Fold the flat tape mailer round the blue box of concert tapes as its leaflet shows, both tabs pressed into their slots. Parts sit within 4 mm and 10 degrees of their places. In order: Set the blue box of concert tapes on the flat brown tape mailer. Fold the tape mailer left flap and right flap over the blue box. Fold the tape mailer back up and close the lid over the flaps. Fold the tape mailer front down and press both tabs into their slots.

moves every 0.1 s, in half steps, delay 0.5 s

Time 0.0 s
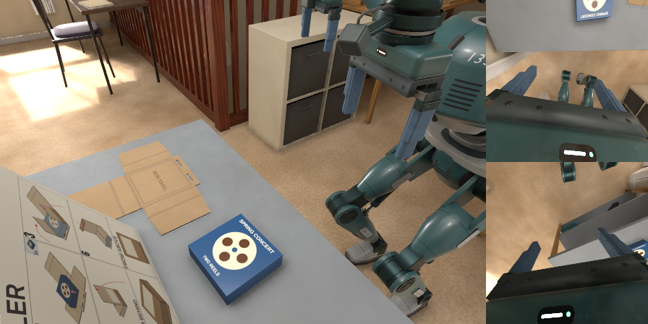C539 R546566451501600500531500405110e573522520 L546561340500600499469501595110e619521328

hold
B503498502
B511493507
B522487513
B532481520
B541477525
B548473530
B553470532
B555468534
B555468534
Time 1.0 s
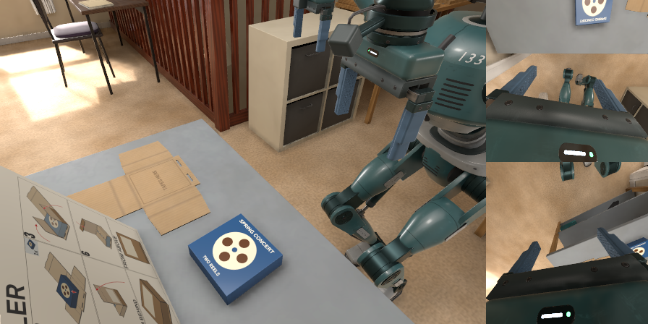C539 R539565450500600500534500406110e566522520 L541561339500600499466501594110e615521329

B552470532
B548473529
B542477525
B534481521
B523486515
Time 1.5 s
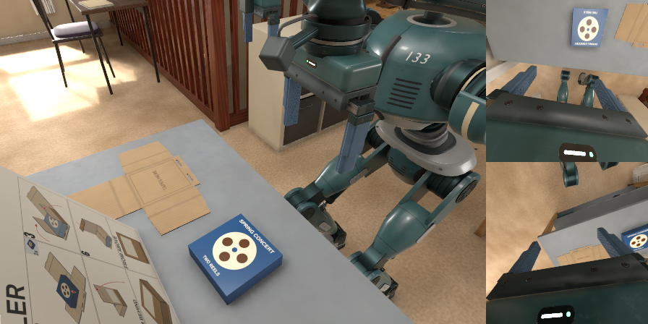C539 R505566442501600500545500411110e526522515 L521561332501600500455501589110e597521331

B513492509
hold
hold
hold
hold
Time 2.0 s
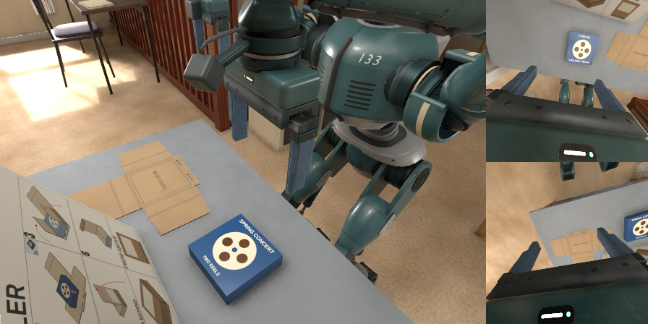C539 R479566433501600501553500415110e490522506 L505561325501600500446501584110e580521331

hold
hold
hold
R500502490500526500460 L500502500500500500460
R501506476498554498460 L502506498502498502460
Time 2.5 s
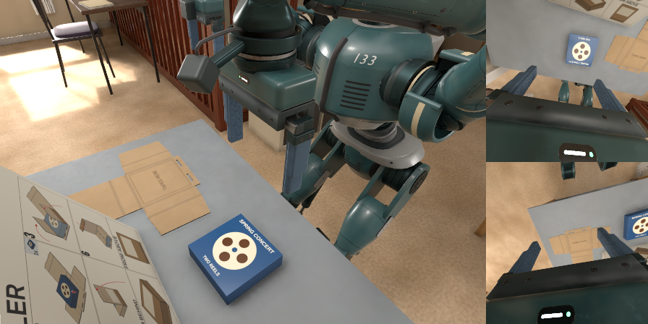C539 R477565432501600501554500416110e485522505 L505561324501600500446501584110e578521331

R502512458496568496460e507478468 L504514496504498504460
R502520440496572494460e498484454 L504522494506498504460
R501532422496578492460e488494440 L504534492508498504460
R501544410494582490460e489494430 L504546492508498504460e519530469
R502552400494586490460e495490420 L506558490510498506460e524540461
R504560392494588488460e499494410 L506566490510498508460
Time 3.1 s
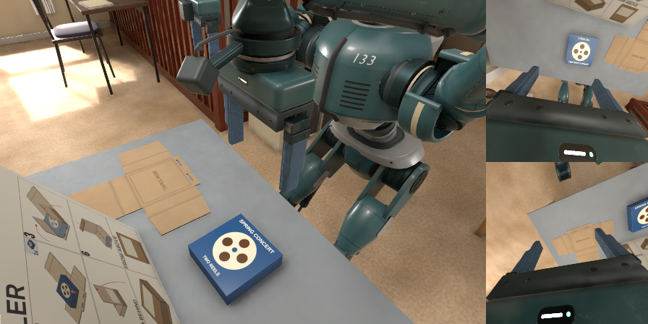C539 R477566429501600500536500407097e486521503 L505562324500600500445500584098e578521330

R502570388497588484460e498504402 L506574490510496508460
R502576388497590482460e494518400 L506580490512496508460
R502582388497592480466e486538405 L506588490512498508465
R502584392499592478500 L506592490512498508500e523558467
R502586400501590476500e487554415 L506592490510498508500e521564467
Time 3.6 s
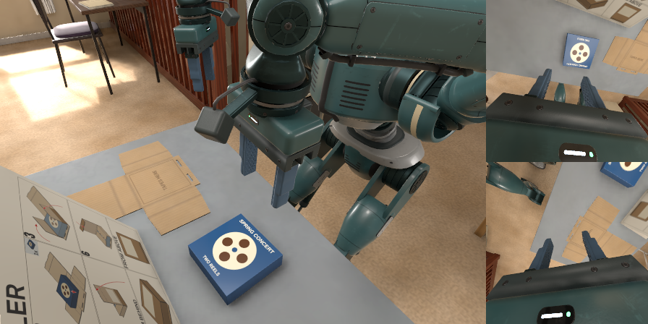C539 R477576408506600494463497407052e484518485 L506572322495600507444492582053e583527323

R503584410501586476500e489560426 L506590490510498508500
R501578428503584476500e488562442 L504584494510498506500
R500572444505582474500e492554454 L504578496510498506500
R499564462507578474500e487550471 L502568496508498506500
R499552480509570478500e488536488 L500554498506498504500
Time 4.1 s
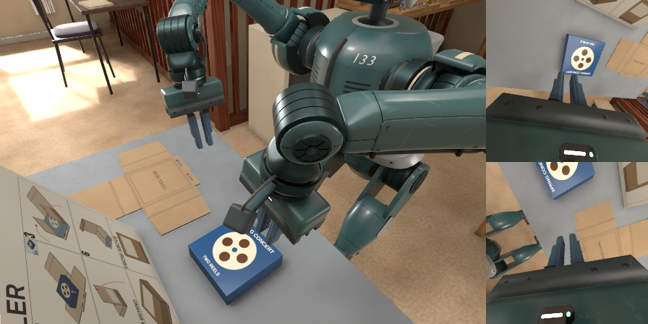C539 R477597378514598484406508467007e482524458 L508595320487598517443479579008e590539314

R498536494509566480500e490522498 L500538500504498502500
R500524500509558482500e492514502 L500524500502498502500
R500512500506534490500 L500512500
L500504500
R500498500500502500500
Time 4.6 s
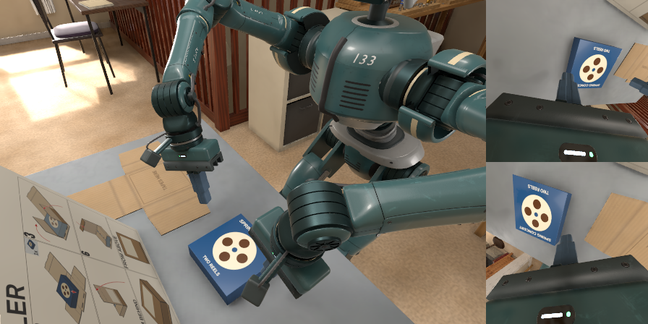C539 R478616361520595476411527537000e479540443 L509616318481595525443469576000e594552309

hold
hold
R502522498 L498518504
R504542496 L498536506
R506544492 L496540510
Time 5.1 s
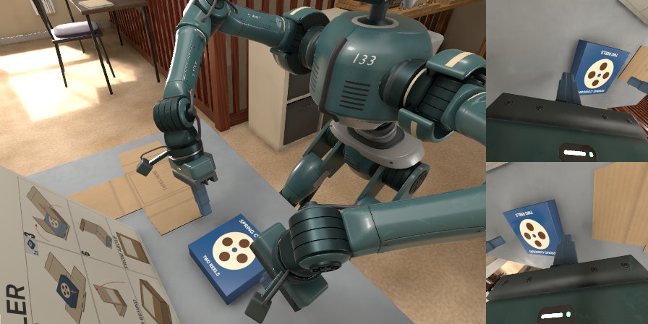C539 R478623359521594473442534574000e478543442 L509624318479594527443466575000e594555309

R506530490 L494532512
R510520488 L489522516
R513514482 L487514516
R515508481 L485506517
R515502483 L487502518
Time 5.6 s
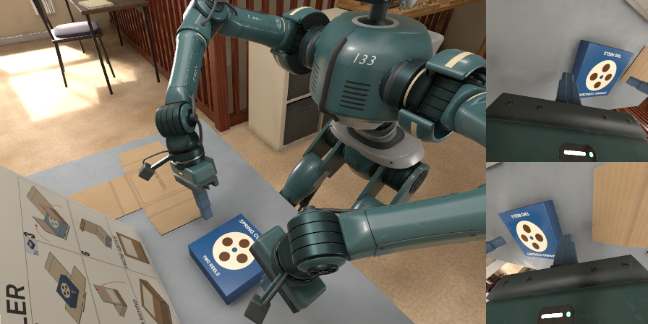C539 R478628359521594473443534574000e478546441 L509628318479594527443466575000e593556308

R513500484 L489500516
R515498483 L487498520502500500500
R513492484 L487492520
R510486488 L485484519
R504476498 L479476529
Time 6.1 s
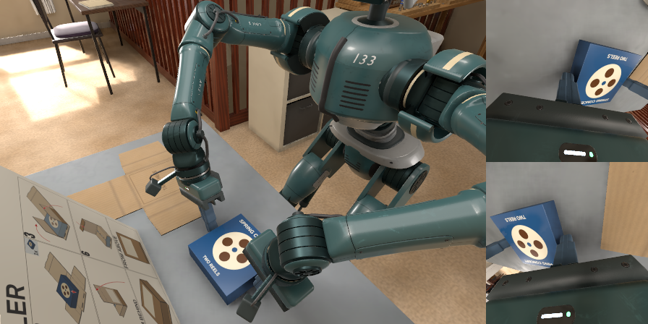C539 R481633355521594473442534574000e479550437 L506633323479594527443466575000e589558309

R496470510494500496500 L468472541
R481474525 L456474554504504504500e461482513
R470480539494502496500 L443478566e447484518
R460488550e466500563 L433486579506504504500e435490524
R454492558496502496500e463508569 L429492587506504504500
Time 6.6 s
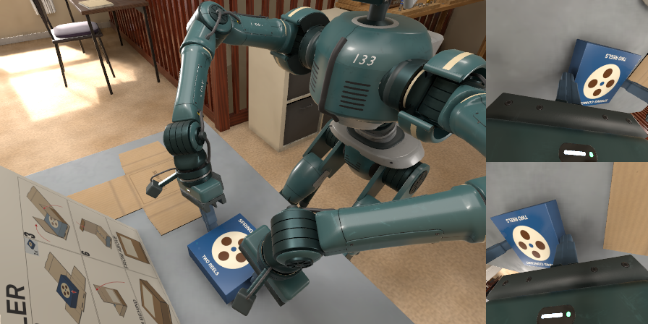C539 R481632354519595475442531575000e480549435 L505632324481595525442468575000e588557309

R447494566496502496500e467506575 L422494595504506504500
R443496572494502498500e465516583 L416496599
R439496574494504498500e469520583 L414496603506504506500
R435496576 L414496607506506506500
R439496574496502496500e481528575 L416494603
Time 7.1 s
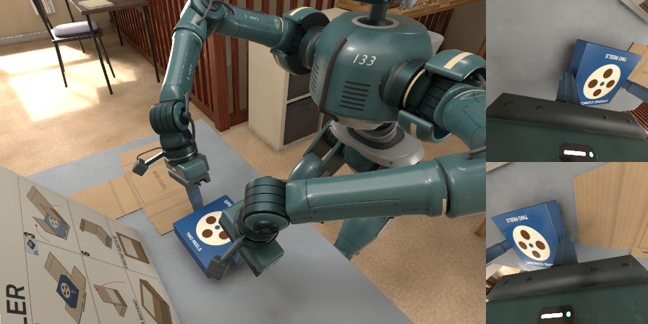C539 R473628364519595475443532576000e475545447 L497628333481595525442469576000e577553313

R441496570496502496500 L418494599506504506500
R445498566496502496500 L422496595506504506500
R452498560496502496500 L430498589504504504500
R460502548 L439500580504504504500
R469508537496502498500 L447504568506504506500
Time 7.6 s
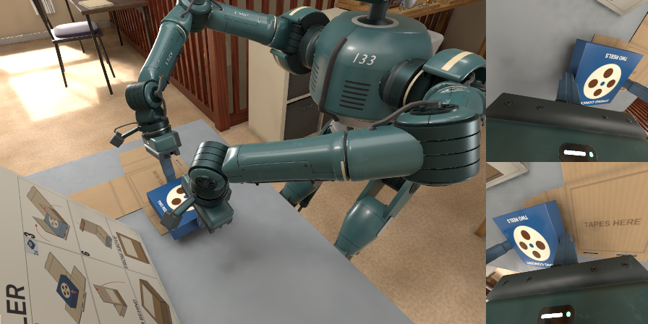C539 R453628389518595473446532578000e467548469 L475628357483595526445469578000e555553325

R481508521 L462508553
R494506510 L474508541
R502502498 L483502529
hold
L493494518504502504500
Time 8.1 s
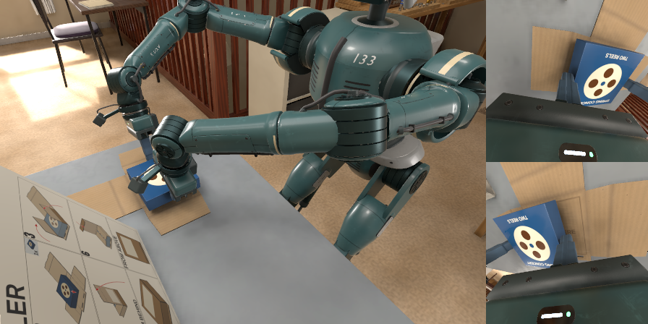C539 R437628409518595473448532579000e464554484 L458629377484595526447469579000e538559343

hold
R513498484494500496500
R516502489492502496500 L493498520504506504500
R518506493492506496500 L495502520502508504500
R516504491e499514514 L495502520502506504500
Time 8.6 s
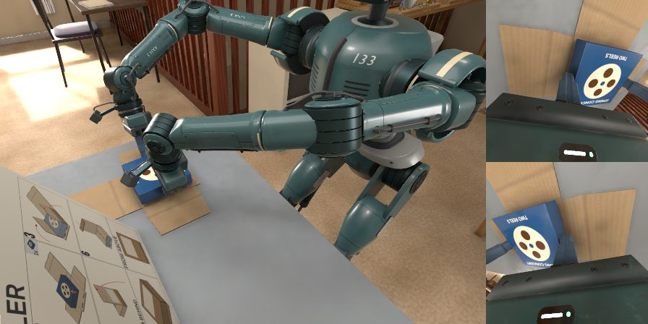C539 R432631415517595473449532580000e464556488 L453631382483595527448468579000e533562349

R513500486494500498500e498516508 L495502518
R511498486 L493500516
R508498490 L496498512
R504498494 L498496506504502502500
R500498500 L502496500
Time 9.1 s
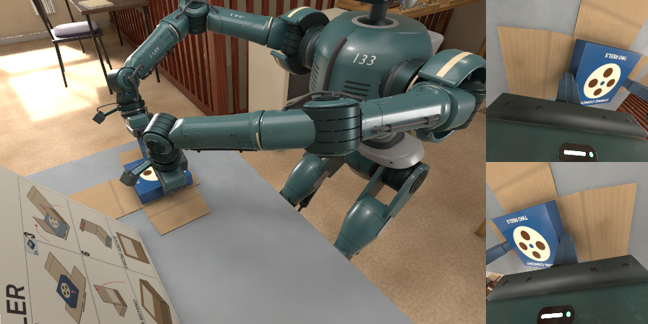C539 R433632416516594471452533581000e464556490 L453632382484595526451469581000e533563349

R492496512498496498500 L508498490506498502500e511490482
R483496527502494500500 L519498477506494502500e517484469
R476498551512496506500 L536498459492494494500e523476469
R473500569524500513500 L554498450478500487500
R465502579533506517500e503492514 L570500443467506483500
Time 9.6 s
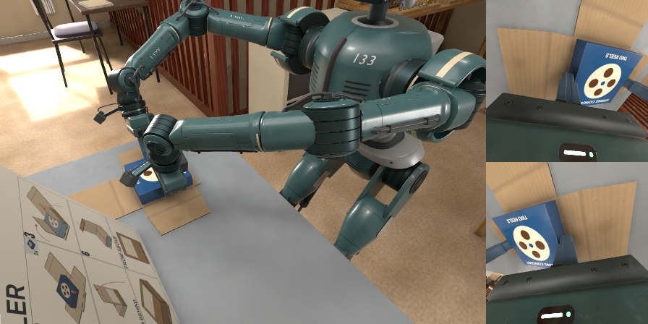C539 R433633416516594470452534581000e464558491 L453632382483595526451469582000e533563349

R455506580539512520500e502498506 L582506441461512480500
R457510570537516517500e498504496 L574512451463514481500
R466514555532516513500e496508490 L562514460469514485500
R481520531520510509500e494518492 L535520477482510491500
R494524510 L512524492
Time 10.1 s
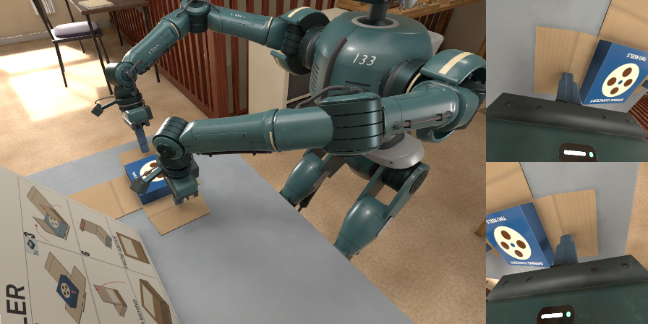C539 R427632428512598482448521583000e465557494 L462632373488598518449479583000e538558343

R504520494 L498520506
R509512486 L491510514
R513512478 L487508520
R517512475 L485508523
R515512479498498496500 L489508518
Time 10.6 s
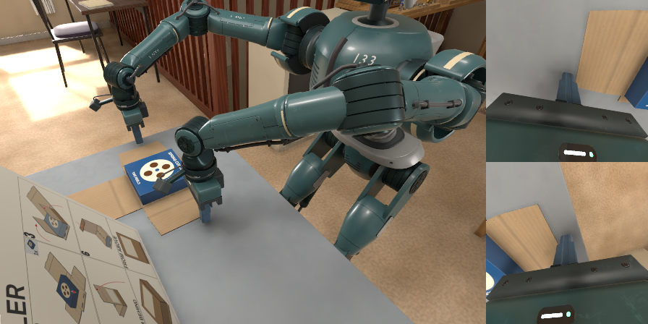C539 R419636443499600508457492590000e465559494 L478636363500600493457507590000e541549342

hold
hold
R506496490498498494500 L496494508502500502500
R506484492 L498482508500500504500
R512482494498500496500 L502482504500502504500
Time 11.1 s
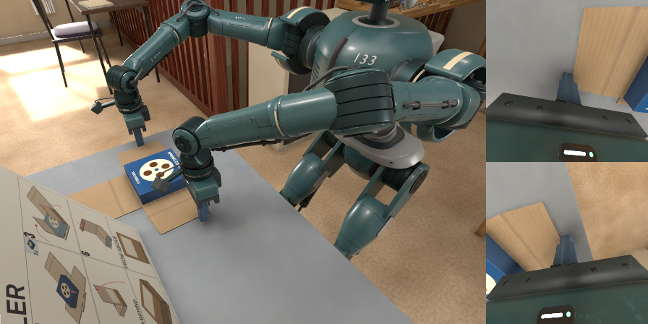C539 R420636441498600509458491590000e464559493 L476637365501600492457508590000e539551344

R524488495498502496500 L510490502502504504500
R540498496498504498500 L518498497502506502500
R554500496498506498500 L528500493502508500500
R566498499498510498500 L534498491502510500500
R572498497498512498500 L538498489502512502500e529478475
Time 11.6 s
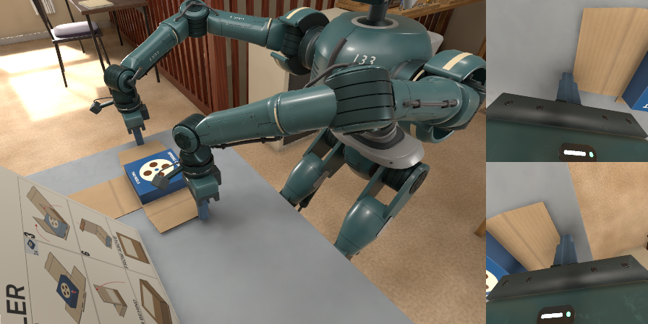C539 R420635440499600509458491590000e464559492 L476635365500600490457509590000e539549344

R576500497498510498500 L541498488502512502500
R576500497498510498500 L540500490502512500500
R570500497498510498500 L536500489502512500500
R560498496498510498500 L530500493502510500500
R546498496 L522498495502506500500
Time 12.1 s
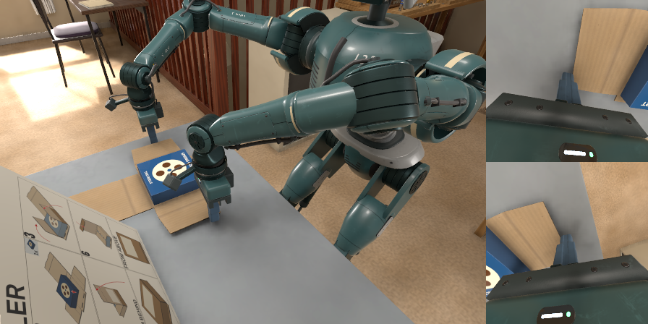C539 R433634441501600510464491593000e466557498 L483634362499600490463509592000e544546339

R530500497498504498500 L514500499502504500500
R516500497 L506500502
hold
hold
R504490494503498478500 L500490506497498520500e523492485
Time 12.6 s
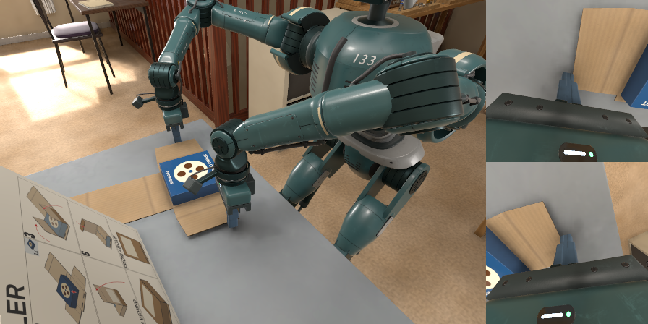C539 R450634441501600509472491596000e468556504 L493634358498600491472509596000e552542333

R504480492504494458500 L498480508496494540500e545494464
R504472488490486450500 L496472510508488552500e566502449
R507468484476480447500 L493468514524484555500e578510443
R509464480464482451500 L493462522538484548500
R511462476456486458500 L491462526544488540500
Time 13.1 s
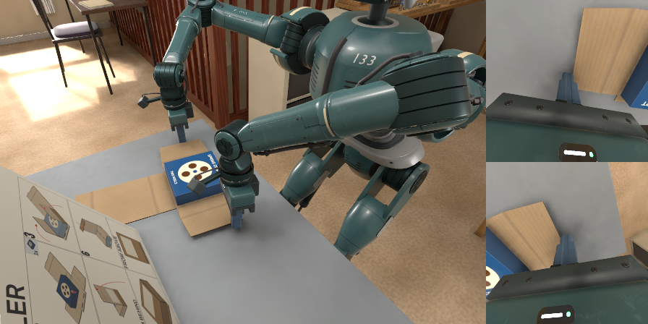C539 R453634441504599510473492596000e468556505 L495634358496599490472509596000e553541332

R507482486457492470500 L493482516541492530500
R502508496465496481500 L498508504533498519500
R500536502472500487500 L500538498526500511500
R500550500478500491500 L500552498520500507500
R500538498 L500540500512502504500
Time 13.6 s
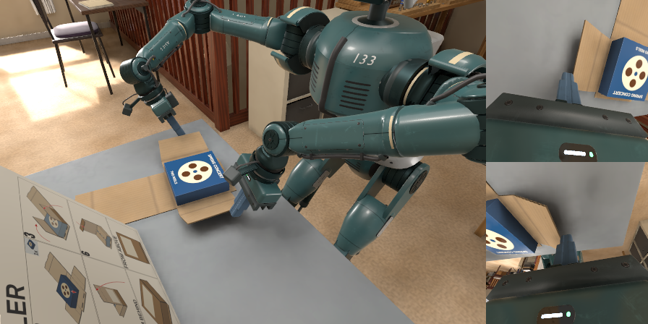C539 R454626438545589497462522590000e466560502 L494626361454589504462477590000e570543319

hold
hold
R502500496498500500500
R504498494 L498498504
R505482486500498500500e496486490 L495482514498498498500e488482508
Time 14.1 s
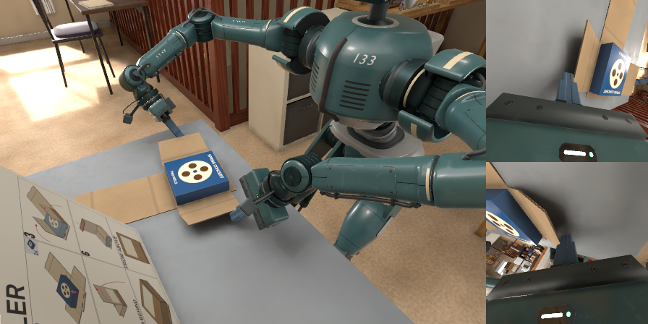C539 R454632438558578476466550580000e467568507 L494632361442578524465450579000e582555311

R509462474504496500500 L493462528496498498500
R515450463506496500500 L488452540494498500500
R520446455508496498500 L482450543490496502500
R526450447510498500500 L478452553482494505500
R530458441510500504500 L476460559474492507500
R530474441506502506500 L476474561468492509500
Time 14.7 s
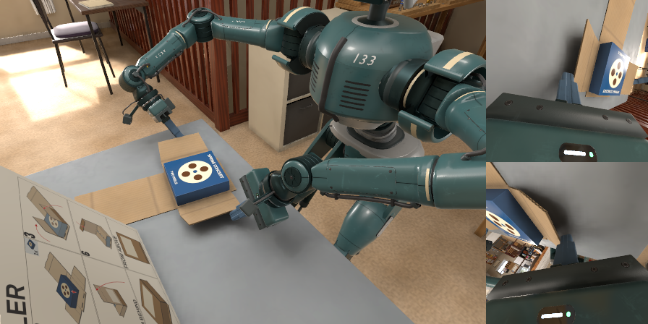C539 R454630437557578477465549580000e467568507 L494629363442578523465451579000e582555311

R530486441 L476484559465492513500e407468570
R526498447498500502500 L478494553465490517500
R524508455494500500500 L482502543463492521510
R522520461492500498500 L487512538463494523500
R517530467492500496500 L487518536465498521521
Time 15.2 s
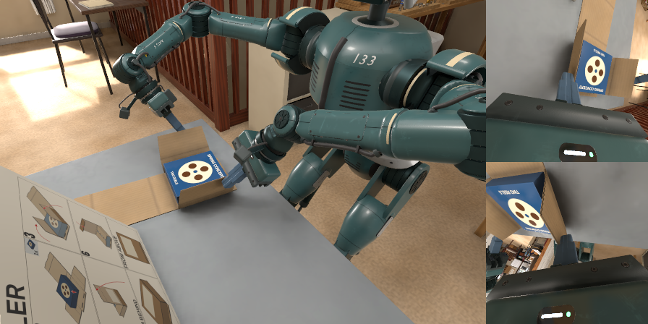C539 R460618424556581484463542583000e465561498 L488617376438578507462462585000e570547318

R511534478494500496500 L484520539467500517500
R507532486494500498500 L482520543473498513521
R502528494e498508494 L484520543480498509500
R500522498 L485518537486500505520
R500512500 L487514528
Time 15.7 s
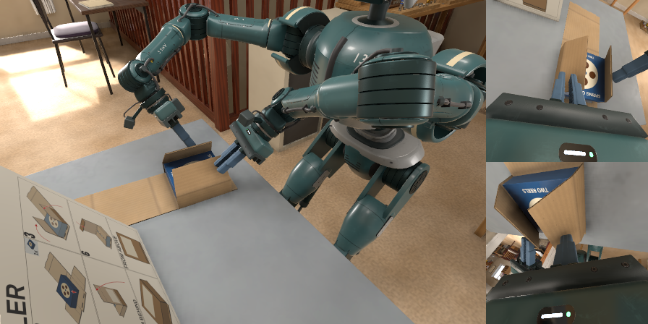C539 R466619411556581481463544582000e464561490 L484618388426563478460485591014e547543337

L491516522498500500500
L496520512
R498504500502504500500 L498524502
R490496500506522510500 L498522498
R474490499509538522500 L500524498
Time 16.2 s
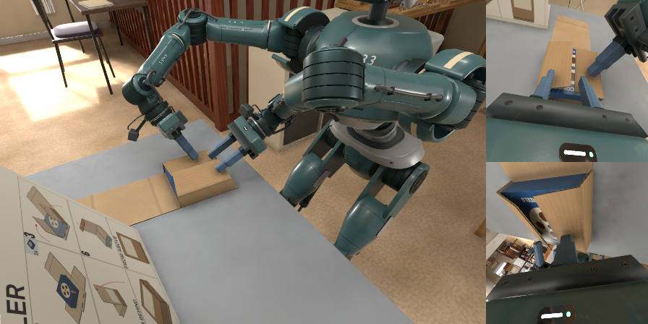C539 R467625408557580479463548580000e463564488 L479622399420550466460500592052e533548358

R438490502509528534500 L502526498
R404496500510512540500 L504526498502500494497
R378500493514502543500
R362504487516498541500
R365512477517500537500e499494414 L502528498
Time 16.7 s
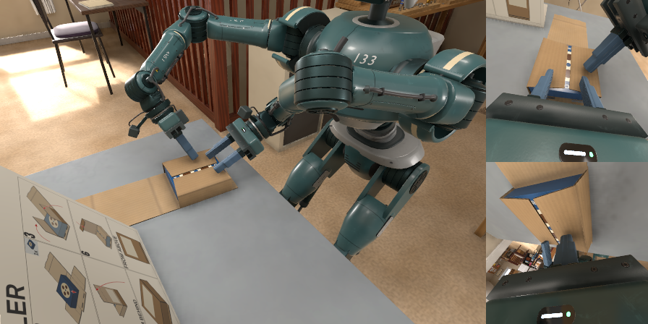C539 R466625408550583475470543585000e463563489 L478624401419548465460500592052e531551362

R375526471517504531500e504506404
R391538468515504527500 L504530496
R409544468513504523500
R435542475509502518500
R459534484507502514500
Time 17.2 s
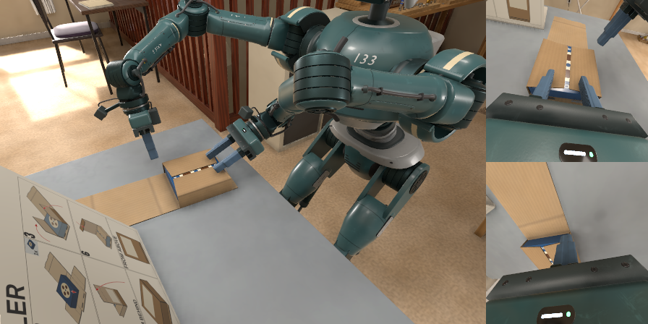C539 R437624407514598483465521591000e464556483 L478624401419546464460500592049e530551363

R480520493
R492508496500500504500
hold
hold
hold
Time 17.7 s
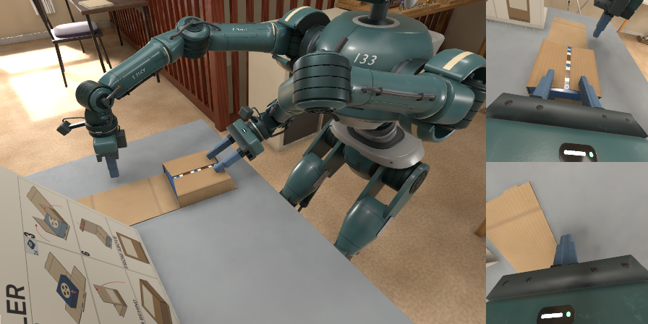C539 R414632400494600494465503594000e466563458 L478624401418545464460500592049e530552363

hold
R498506500
R496506498
hold
R498504498
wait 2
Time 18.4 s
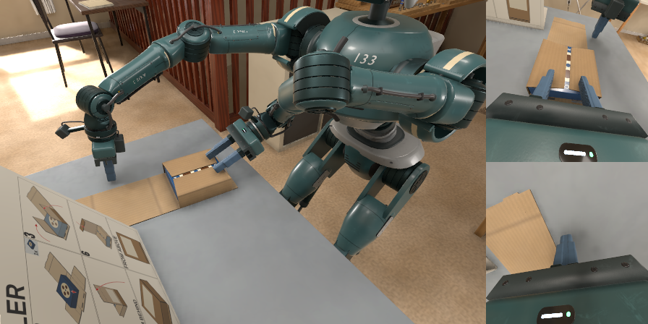C539 R412634399490599495465501594000e466564456 L478624401418545464460500592049e530552363

R498512488500494502500 L502532498
R497520476498490506500
R499520476498492506500 L504534498
R501514484 L504536498
R505514482
R507512480
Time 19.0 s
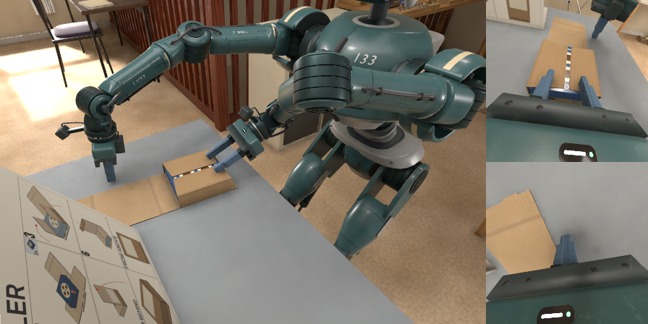C539 R411634399490599495465501594000e466565456 L478624401418545464460500592049e530552363

R505504480498498498500
R505492482498496498500
R504468488
R510448490498496498500
R520436495498496498500
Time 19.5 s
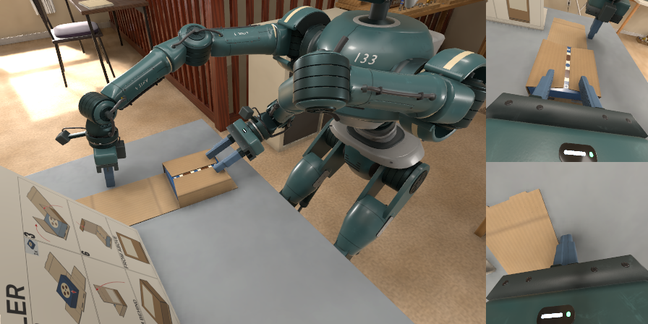C539 R411636396486599495461500592000e467566453 L478624402418545464460500592049e530552363

R530430499498496498500
R538434505 L504536496
R538448505500496498500
R512490494
R485534479
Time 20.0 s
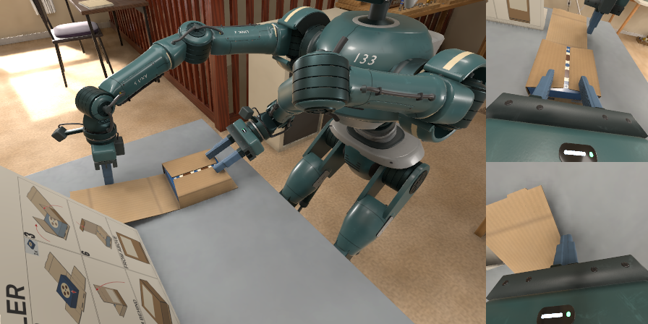C539 R413630393486599494458500591000e468563453 L478624402418545464460500592049e530552363

R467568479
R466580487
R478556495
hold
hold
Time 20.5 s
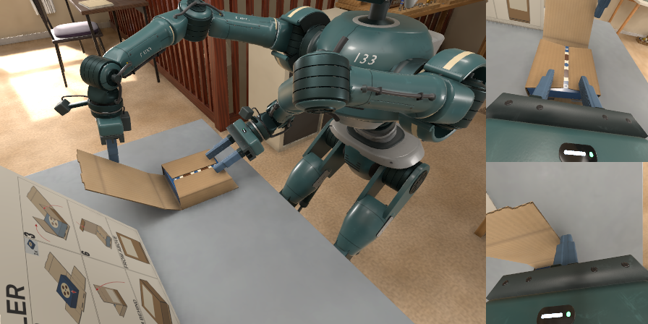C539 R419616394486599493456500590000e467553460 L478624401418545464460500592049e530552363

hold
hold
hold
R490518502498500502500
R486534503496502504500
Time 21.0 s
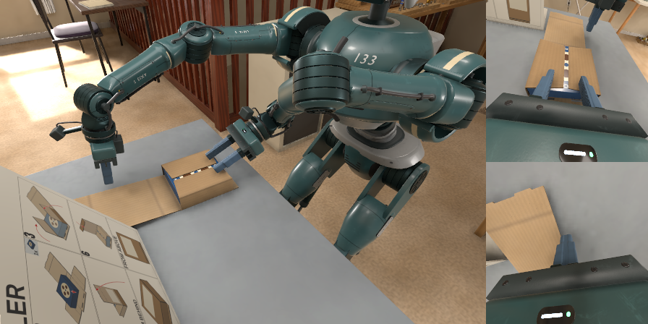C539 R413629392487599493456500590000e468564452 L478624401418545464460500592049e530552363

R488540504494500502500
R494532498494498498500
R502520490492498494500
R507510482488498492500
R509504480469490483500
R507492482449482472500
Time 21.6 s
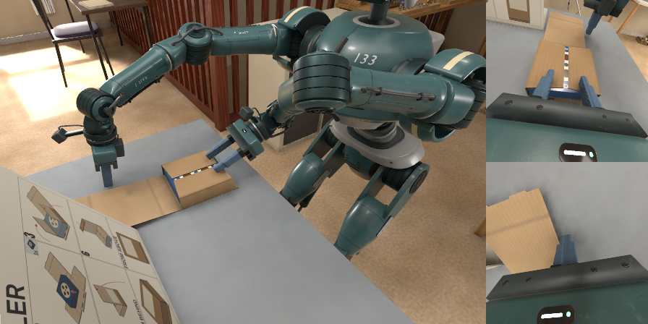C539 R412634392485599491456501590000e467565453 L478624401418545464460500592049e530552363

R506472490443478472500
R510452492443478478512
R518442499451482480500
R526436503459484478525
R532426505469488471500
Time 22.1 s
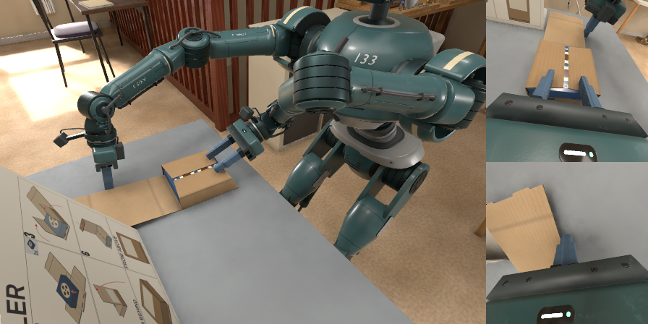C539 R413636390496596473452522585000e466569457 L478624401418545464460500592049e530552363

R538416507481494461521
R551410514498498450500
R567410525514498439520e500464504 Le498516494
R584422543533498425500
R594432560545498418500
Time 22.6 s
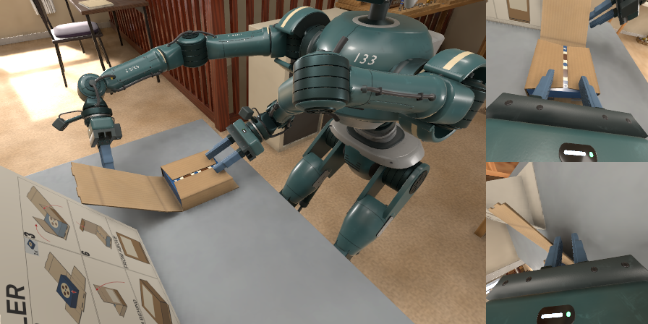C539 R418621390524572435450567555023e463575472 L478624401418545464460500592049e530552363

R588448559539496435500
R572464549524498461500
R541482528513498482500
hold
R500504500
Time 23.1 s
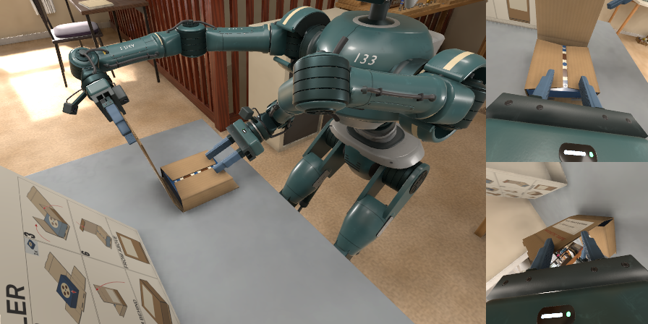C539 R436598397559555440492577563054e462569476 L478624401418545464460500592049e530552363

hold
hold
hold
hold
R496506500
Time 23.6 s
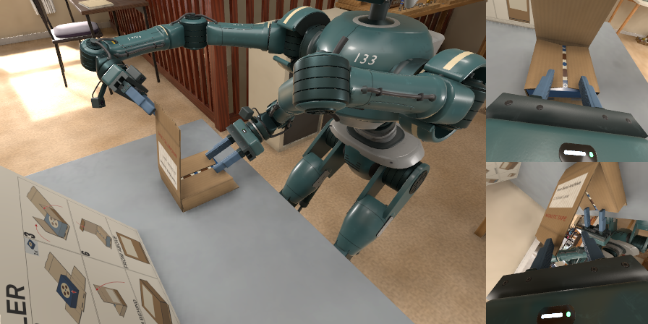C539 R449591405572547449509567574054e462567486 L478624401418545464460500592049e530552363

hold
R496504498
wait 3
R509502480498504498500
R519502463496506498500
R521504463494504502500
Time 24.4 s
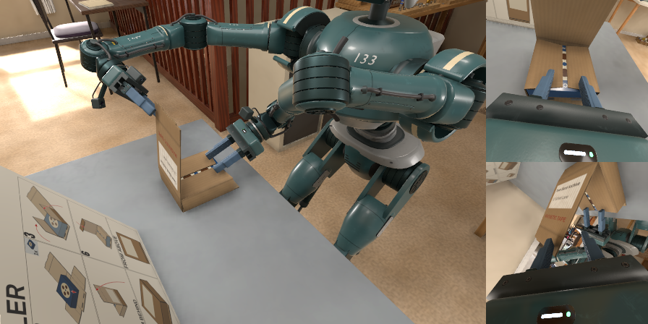C539 R449591406572547449509566574054e462568486 L478624401418545464460500592049e530552363

R517504469486504509494
R511504482471504537500
R506504494457502564489e513490579
R506506498453500574500
R504508500457500568489
R502512498468498551500
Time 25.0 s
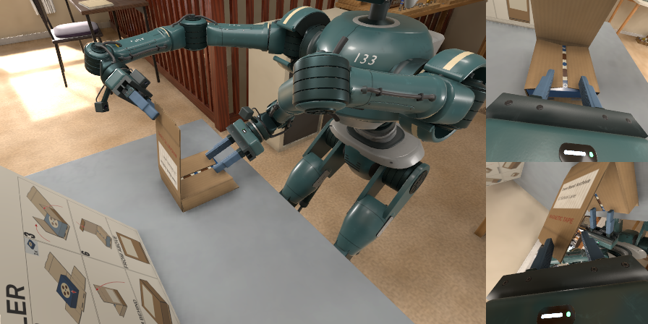C539 R453591400571545446511568572054e462568486 L478624401418545464460500592049e530552363

R500516496481498533494
R498518494489498522500
R494516496493498516511
R486512511506500502500
R477506531518498495523
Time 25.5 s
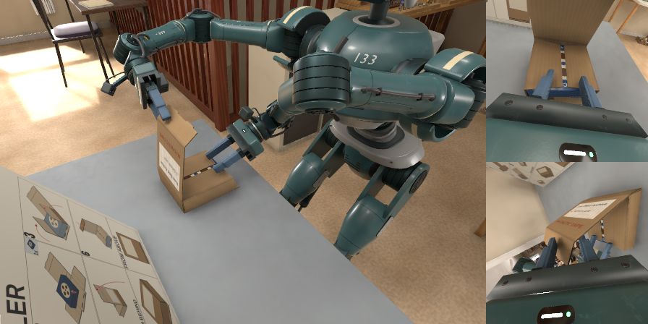C539 R456592398543553427471585544035e466568504 L478624401418545464460500592049e530552363

R466500539518486513500
R467498531509470536512
R472494509492454560500
R487494481479446569500e491490474
R508498460486454542500
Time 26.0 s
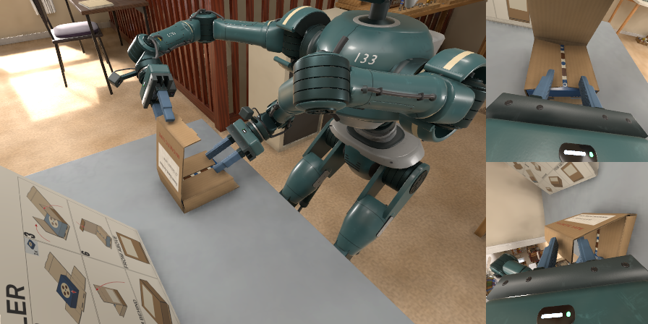C539 R456594398534553422455582536041e468570509 L478624401418545464460500592049e530552363

R528504451502470504500
R547518476523486463500
R552532508538498441500
R528558507530498457500
R496582490511492486506
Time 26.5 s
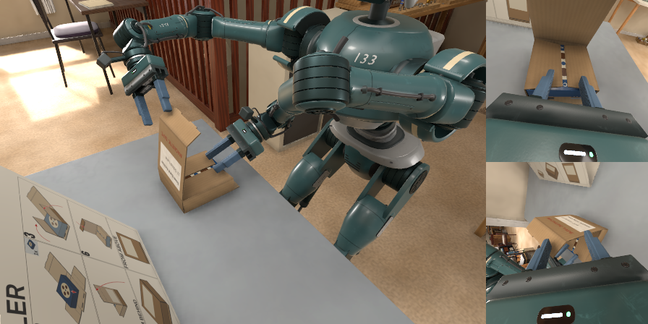C539 R449592403532566432419556516064e466567505 L478624401418545464460500592049e530552363

R467588469483472523500
R452578454462450553520 L504534498
R468546451453436564500 L504532498
R494518458455436564518e499500466 L504530498
R515502475464450555500e500490502 L504526498
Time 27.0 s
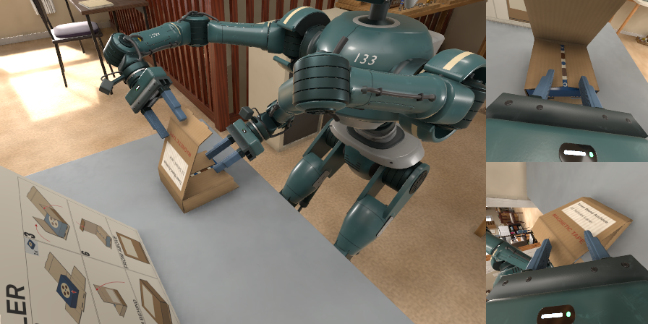C539 R459598398557564449433573516064e463569492 L478624401418545464460500592049e530552363

R528498491474470541517 L504522498
R528500501481488529500 L504520498
R520500505487496522500 L502516496
R510500502494500512500
L502516498
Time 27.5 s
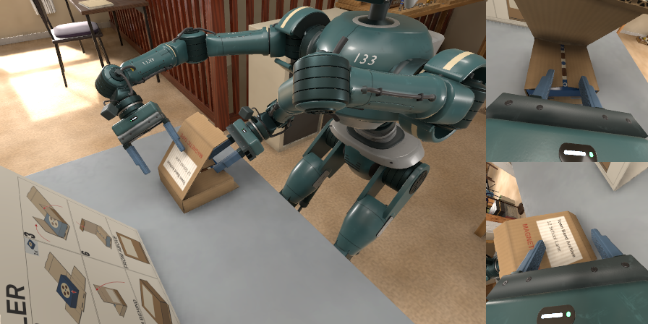C539 R453613389553571453415543470089e462575479 L478624401418545464460500592049e530552363

R500502500
R500502500
L502514498502498494500
R502504496500496500500 L500504498502480494500
R504506494500492500500 L504492502504464494487
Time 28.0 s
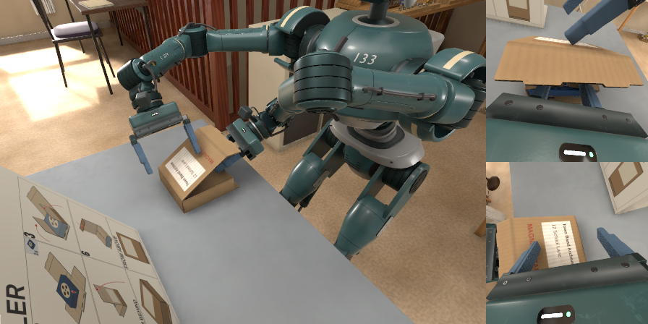C539 R459613388538577448415507447110e462574487 L478624401419547465460500592049e530551362

R506510496500494498500 L529488519504472494500
R506516500502498496500 L557492536504490490477
R506522502502500496500 L564494543511498484500
R506528502502500498500 L561494538517500477482
R506536502502500498500 L541498528519500469500
R506542502502502496500 L519504515521500467493
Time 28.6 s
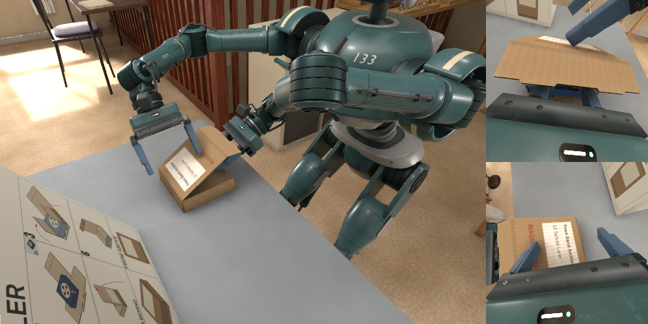C539 R460613387540577449417507445110e462574486 L478623401426549455448500586045e529552365

R506542504502502496500 L504510502523500467500
R508536506 L496518496521500469495
R510528508500500502500 L486528491521500469500
R510518506498500506500 L482534489519500473500
R506510504 L486524491513500482500
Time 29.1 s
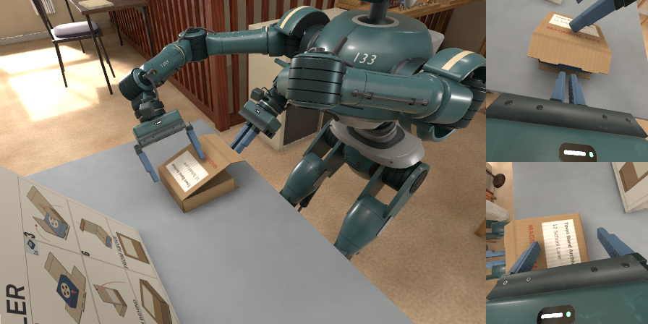C539 R462619388543576452418511444110e462577485 L493621411438567459445500583009e529553366

R506512502500498502500
hold
hold
R506510508 L500520498508500488500
R508506512 L500538498517500477500
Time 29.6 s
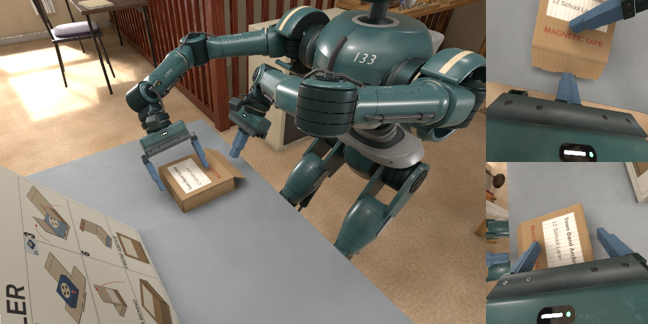C539 R463626389544576452417512445109e463580487 L492626410459587473444500583000e531558354

R508504512502500500500 L498538498515500477500
R504500506504500496500 L496528498509500484500
R502498502 L492518494504500492500
R502494500 L484506487
R502498500 L479492485500500502500
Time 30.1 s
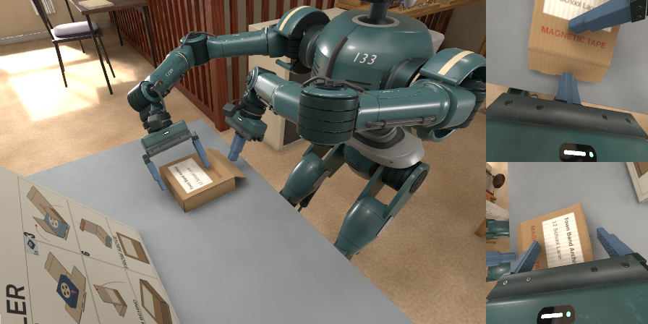C539 R464626390543576451417512445109e463580488 L491630410467592478444500583000e532561352

R504502502 L475486483498500506500
R508512504498498504500 L475486483496500510500
R510520504496498508500 L477488485494498512500
R512522506498498508500 L482492489492498512500
R510520504 L486500489492500510500
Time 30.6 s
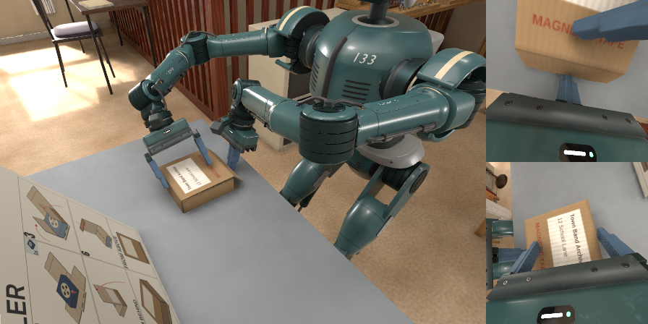C539 R465626391545576453418514445110e463580489 L490636409479597486444500583000e532566350

R510526504500498504500
R510530504500498506500 L486500489
R510532504
hold
hold
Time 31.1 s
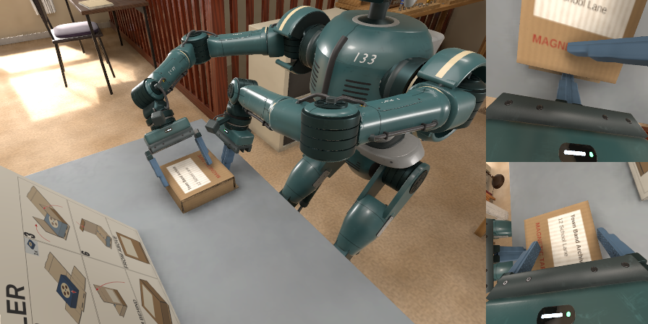C539 R465625392542575450417510445110e463580491 L486634406474595483445500583000e533565350

R510522504504498500500 L486498487
R510514504506498498500
R510512504 L488500490498498504500
R510510502 L488498492
R510512502502498502500
R510516502500498502500
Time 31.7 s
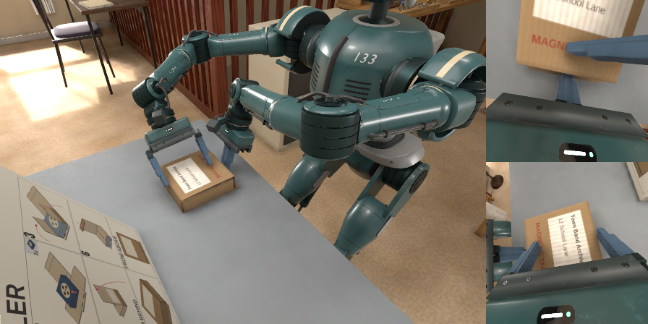C539 R465625392542575449417509445109e463580491 L486634406473595482445500584000e532565350

R510522502500498504500 L488498490
R510526502500498506500
R510528502500498506500
hold
hold
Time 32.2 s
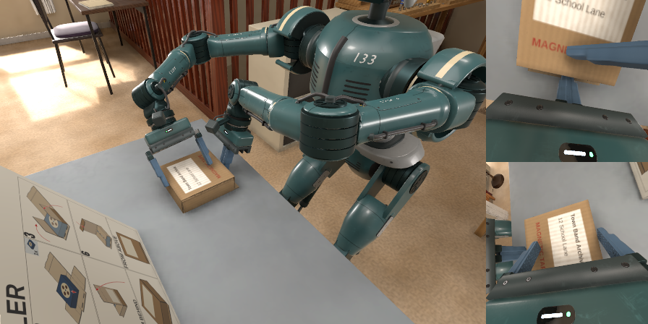C539 R465626392542576450417511445110e463580491 L485635406473595482445500584000e533565350

R504526500502498502500 L500496498
R500522496504498500500 L512492504496498504514
R496504494504498500500e497490486 L523478515
R490484494504500502500 L527462517500500502529
R482458497 L522446505502500500500
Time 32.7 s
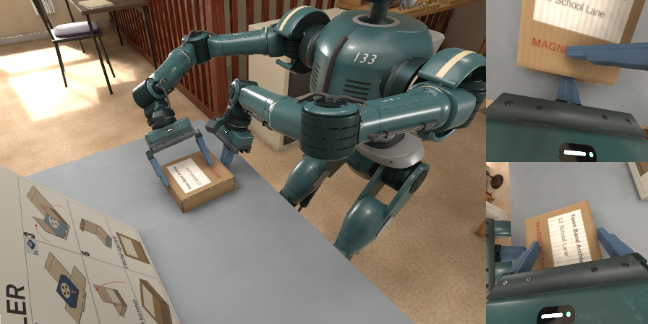C539 R465626392542575449417509445110e463581491 L485635406473595482445500584000e533565350

R478442505500500502500 L519438487504502498527
R467436519500500502500 L521432467508502496500
R459430528502498504500 L526424451512502492525
R450422540502498504500 L531414435516502491500
R448422544502500504500 L531414427518504491500
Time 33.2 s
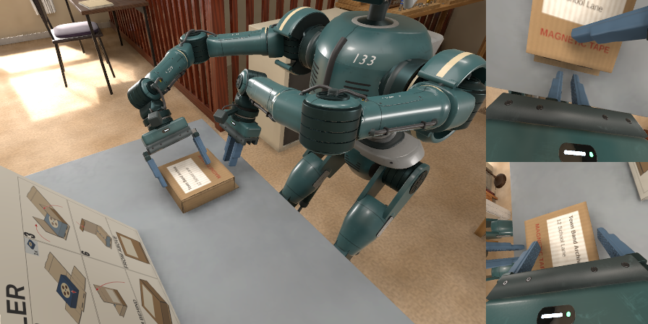C539 R464624391544576452417513445110e463579489 L490628408472594481444500583022e533562350

R467452531 L522448453
hold
L500500500
hold
hold
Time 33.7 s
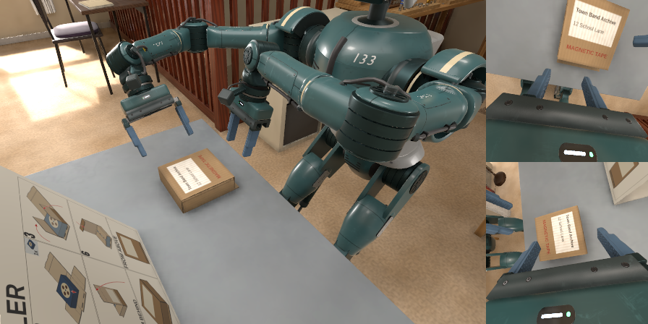C539 R454606397542577453418511445110e463571490 L496609398476597491445494584061e544554336

hold
R502500500
R504498500
hold
R500498500
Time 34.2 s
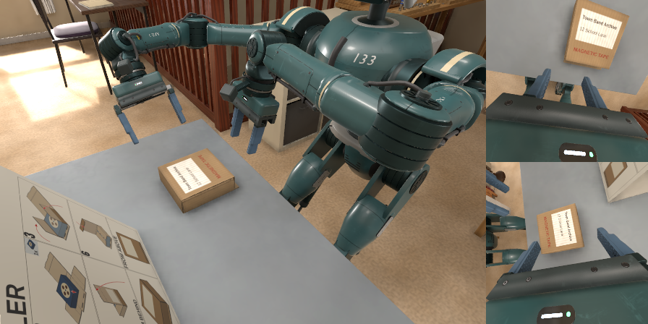C539 R450600401541578453417511445110e463569492 L498602392478597495446492584061e550552330

hold
hold
hold
hold
hold
hold
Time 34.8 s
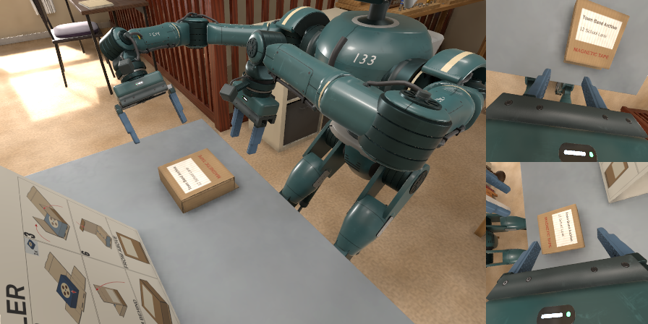C539 R451600401541578453417511445110e463569492 L498603392478597495446492584061e550552330

hold
hold
hold
hold
hold
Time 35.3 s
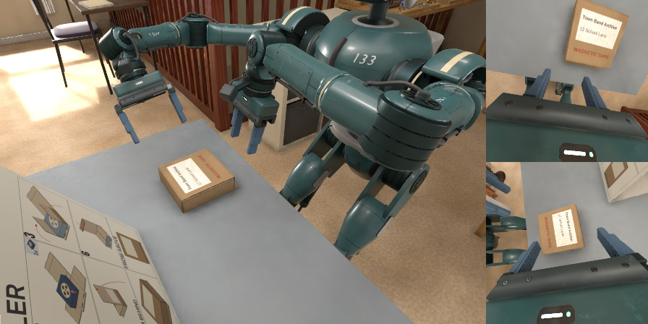C539 R451600401541578453417511445110e463569492 L498603392478597495446492584061e550552330

hold
hold
hold
hold
hold
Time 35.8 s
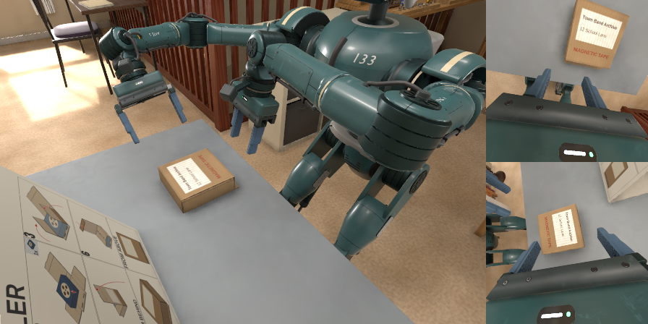C539 R451600401541578453417511445110e463569492 L498603392478597495446492584061e550552330

done
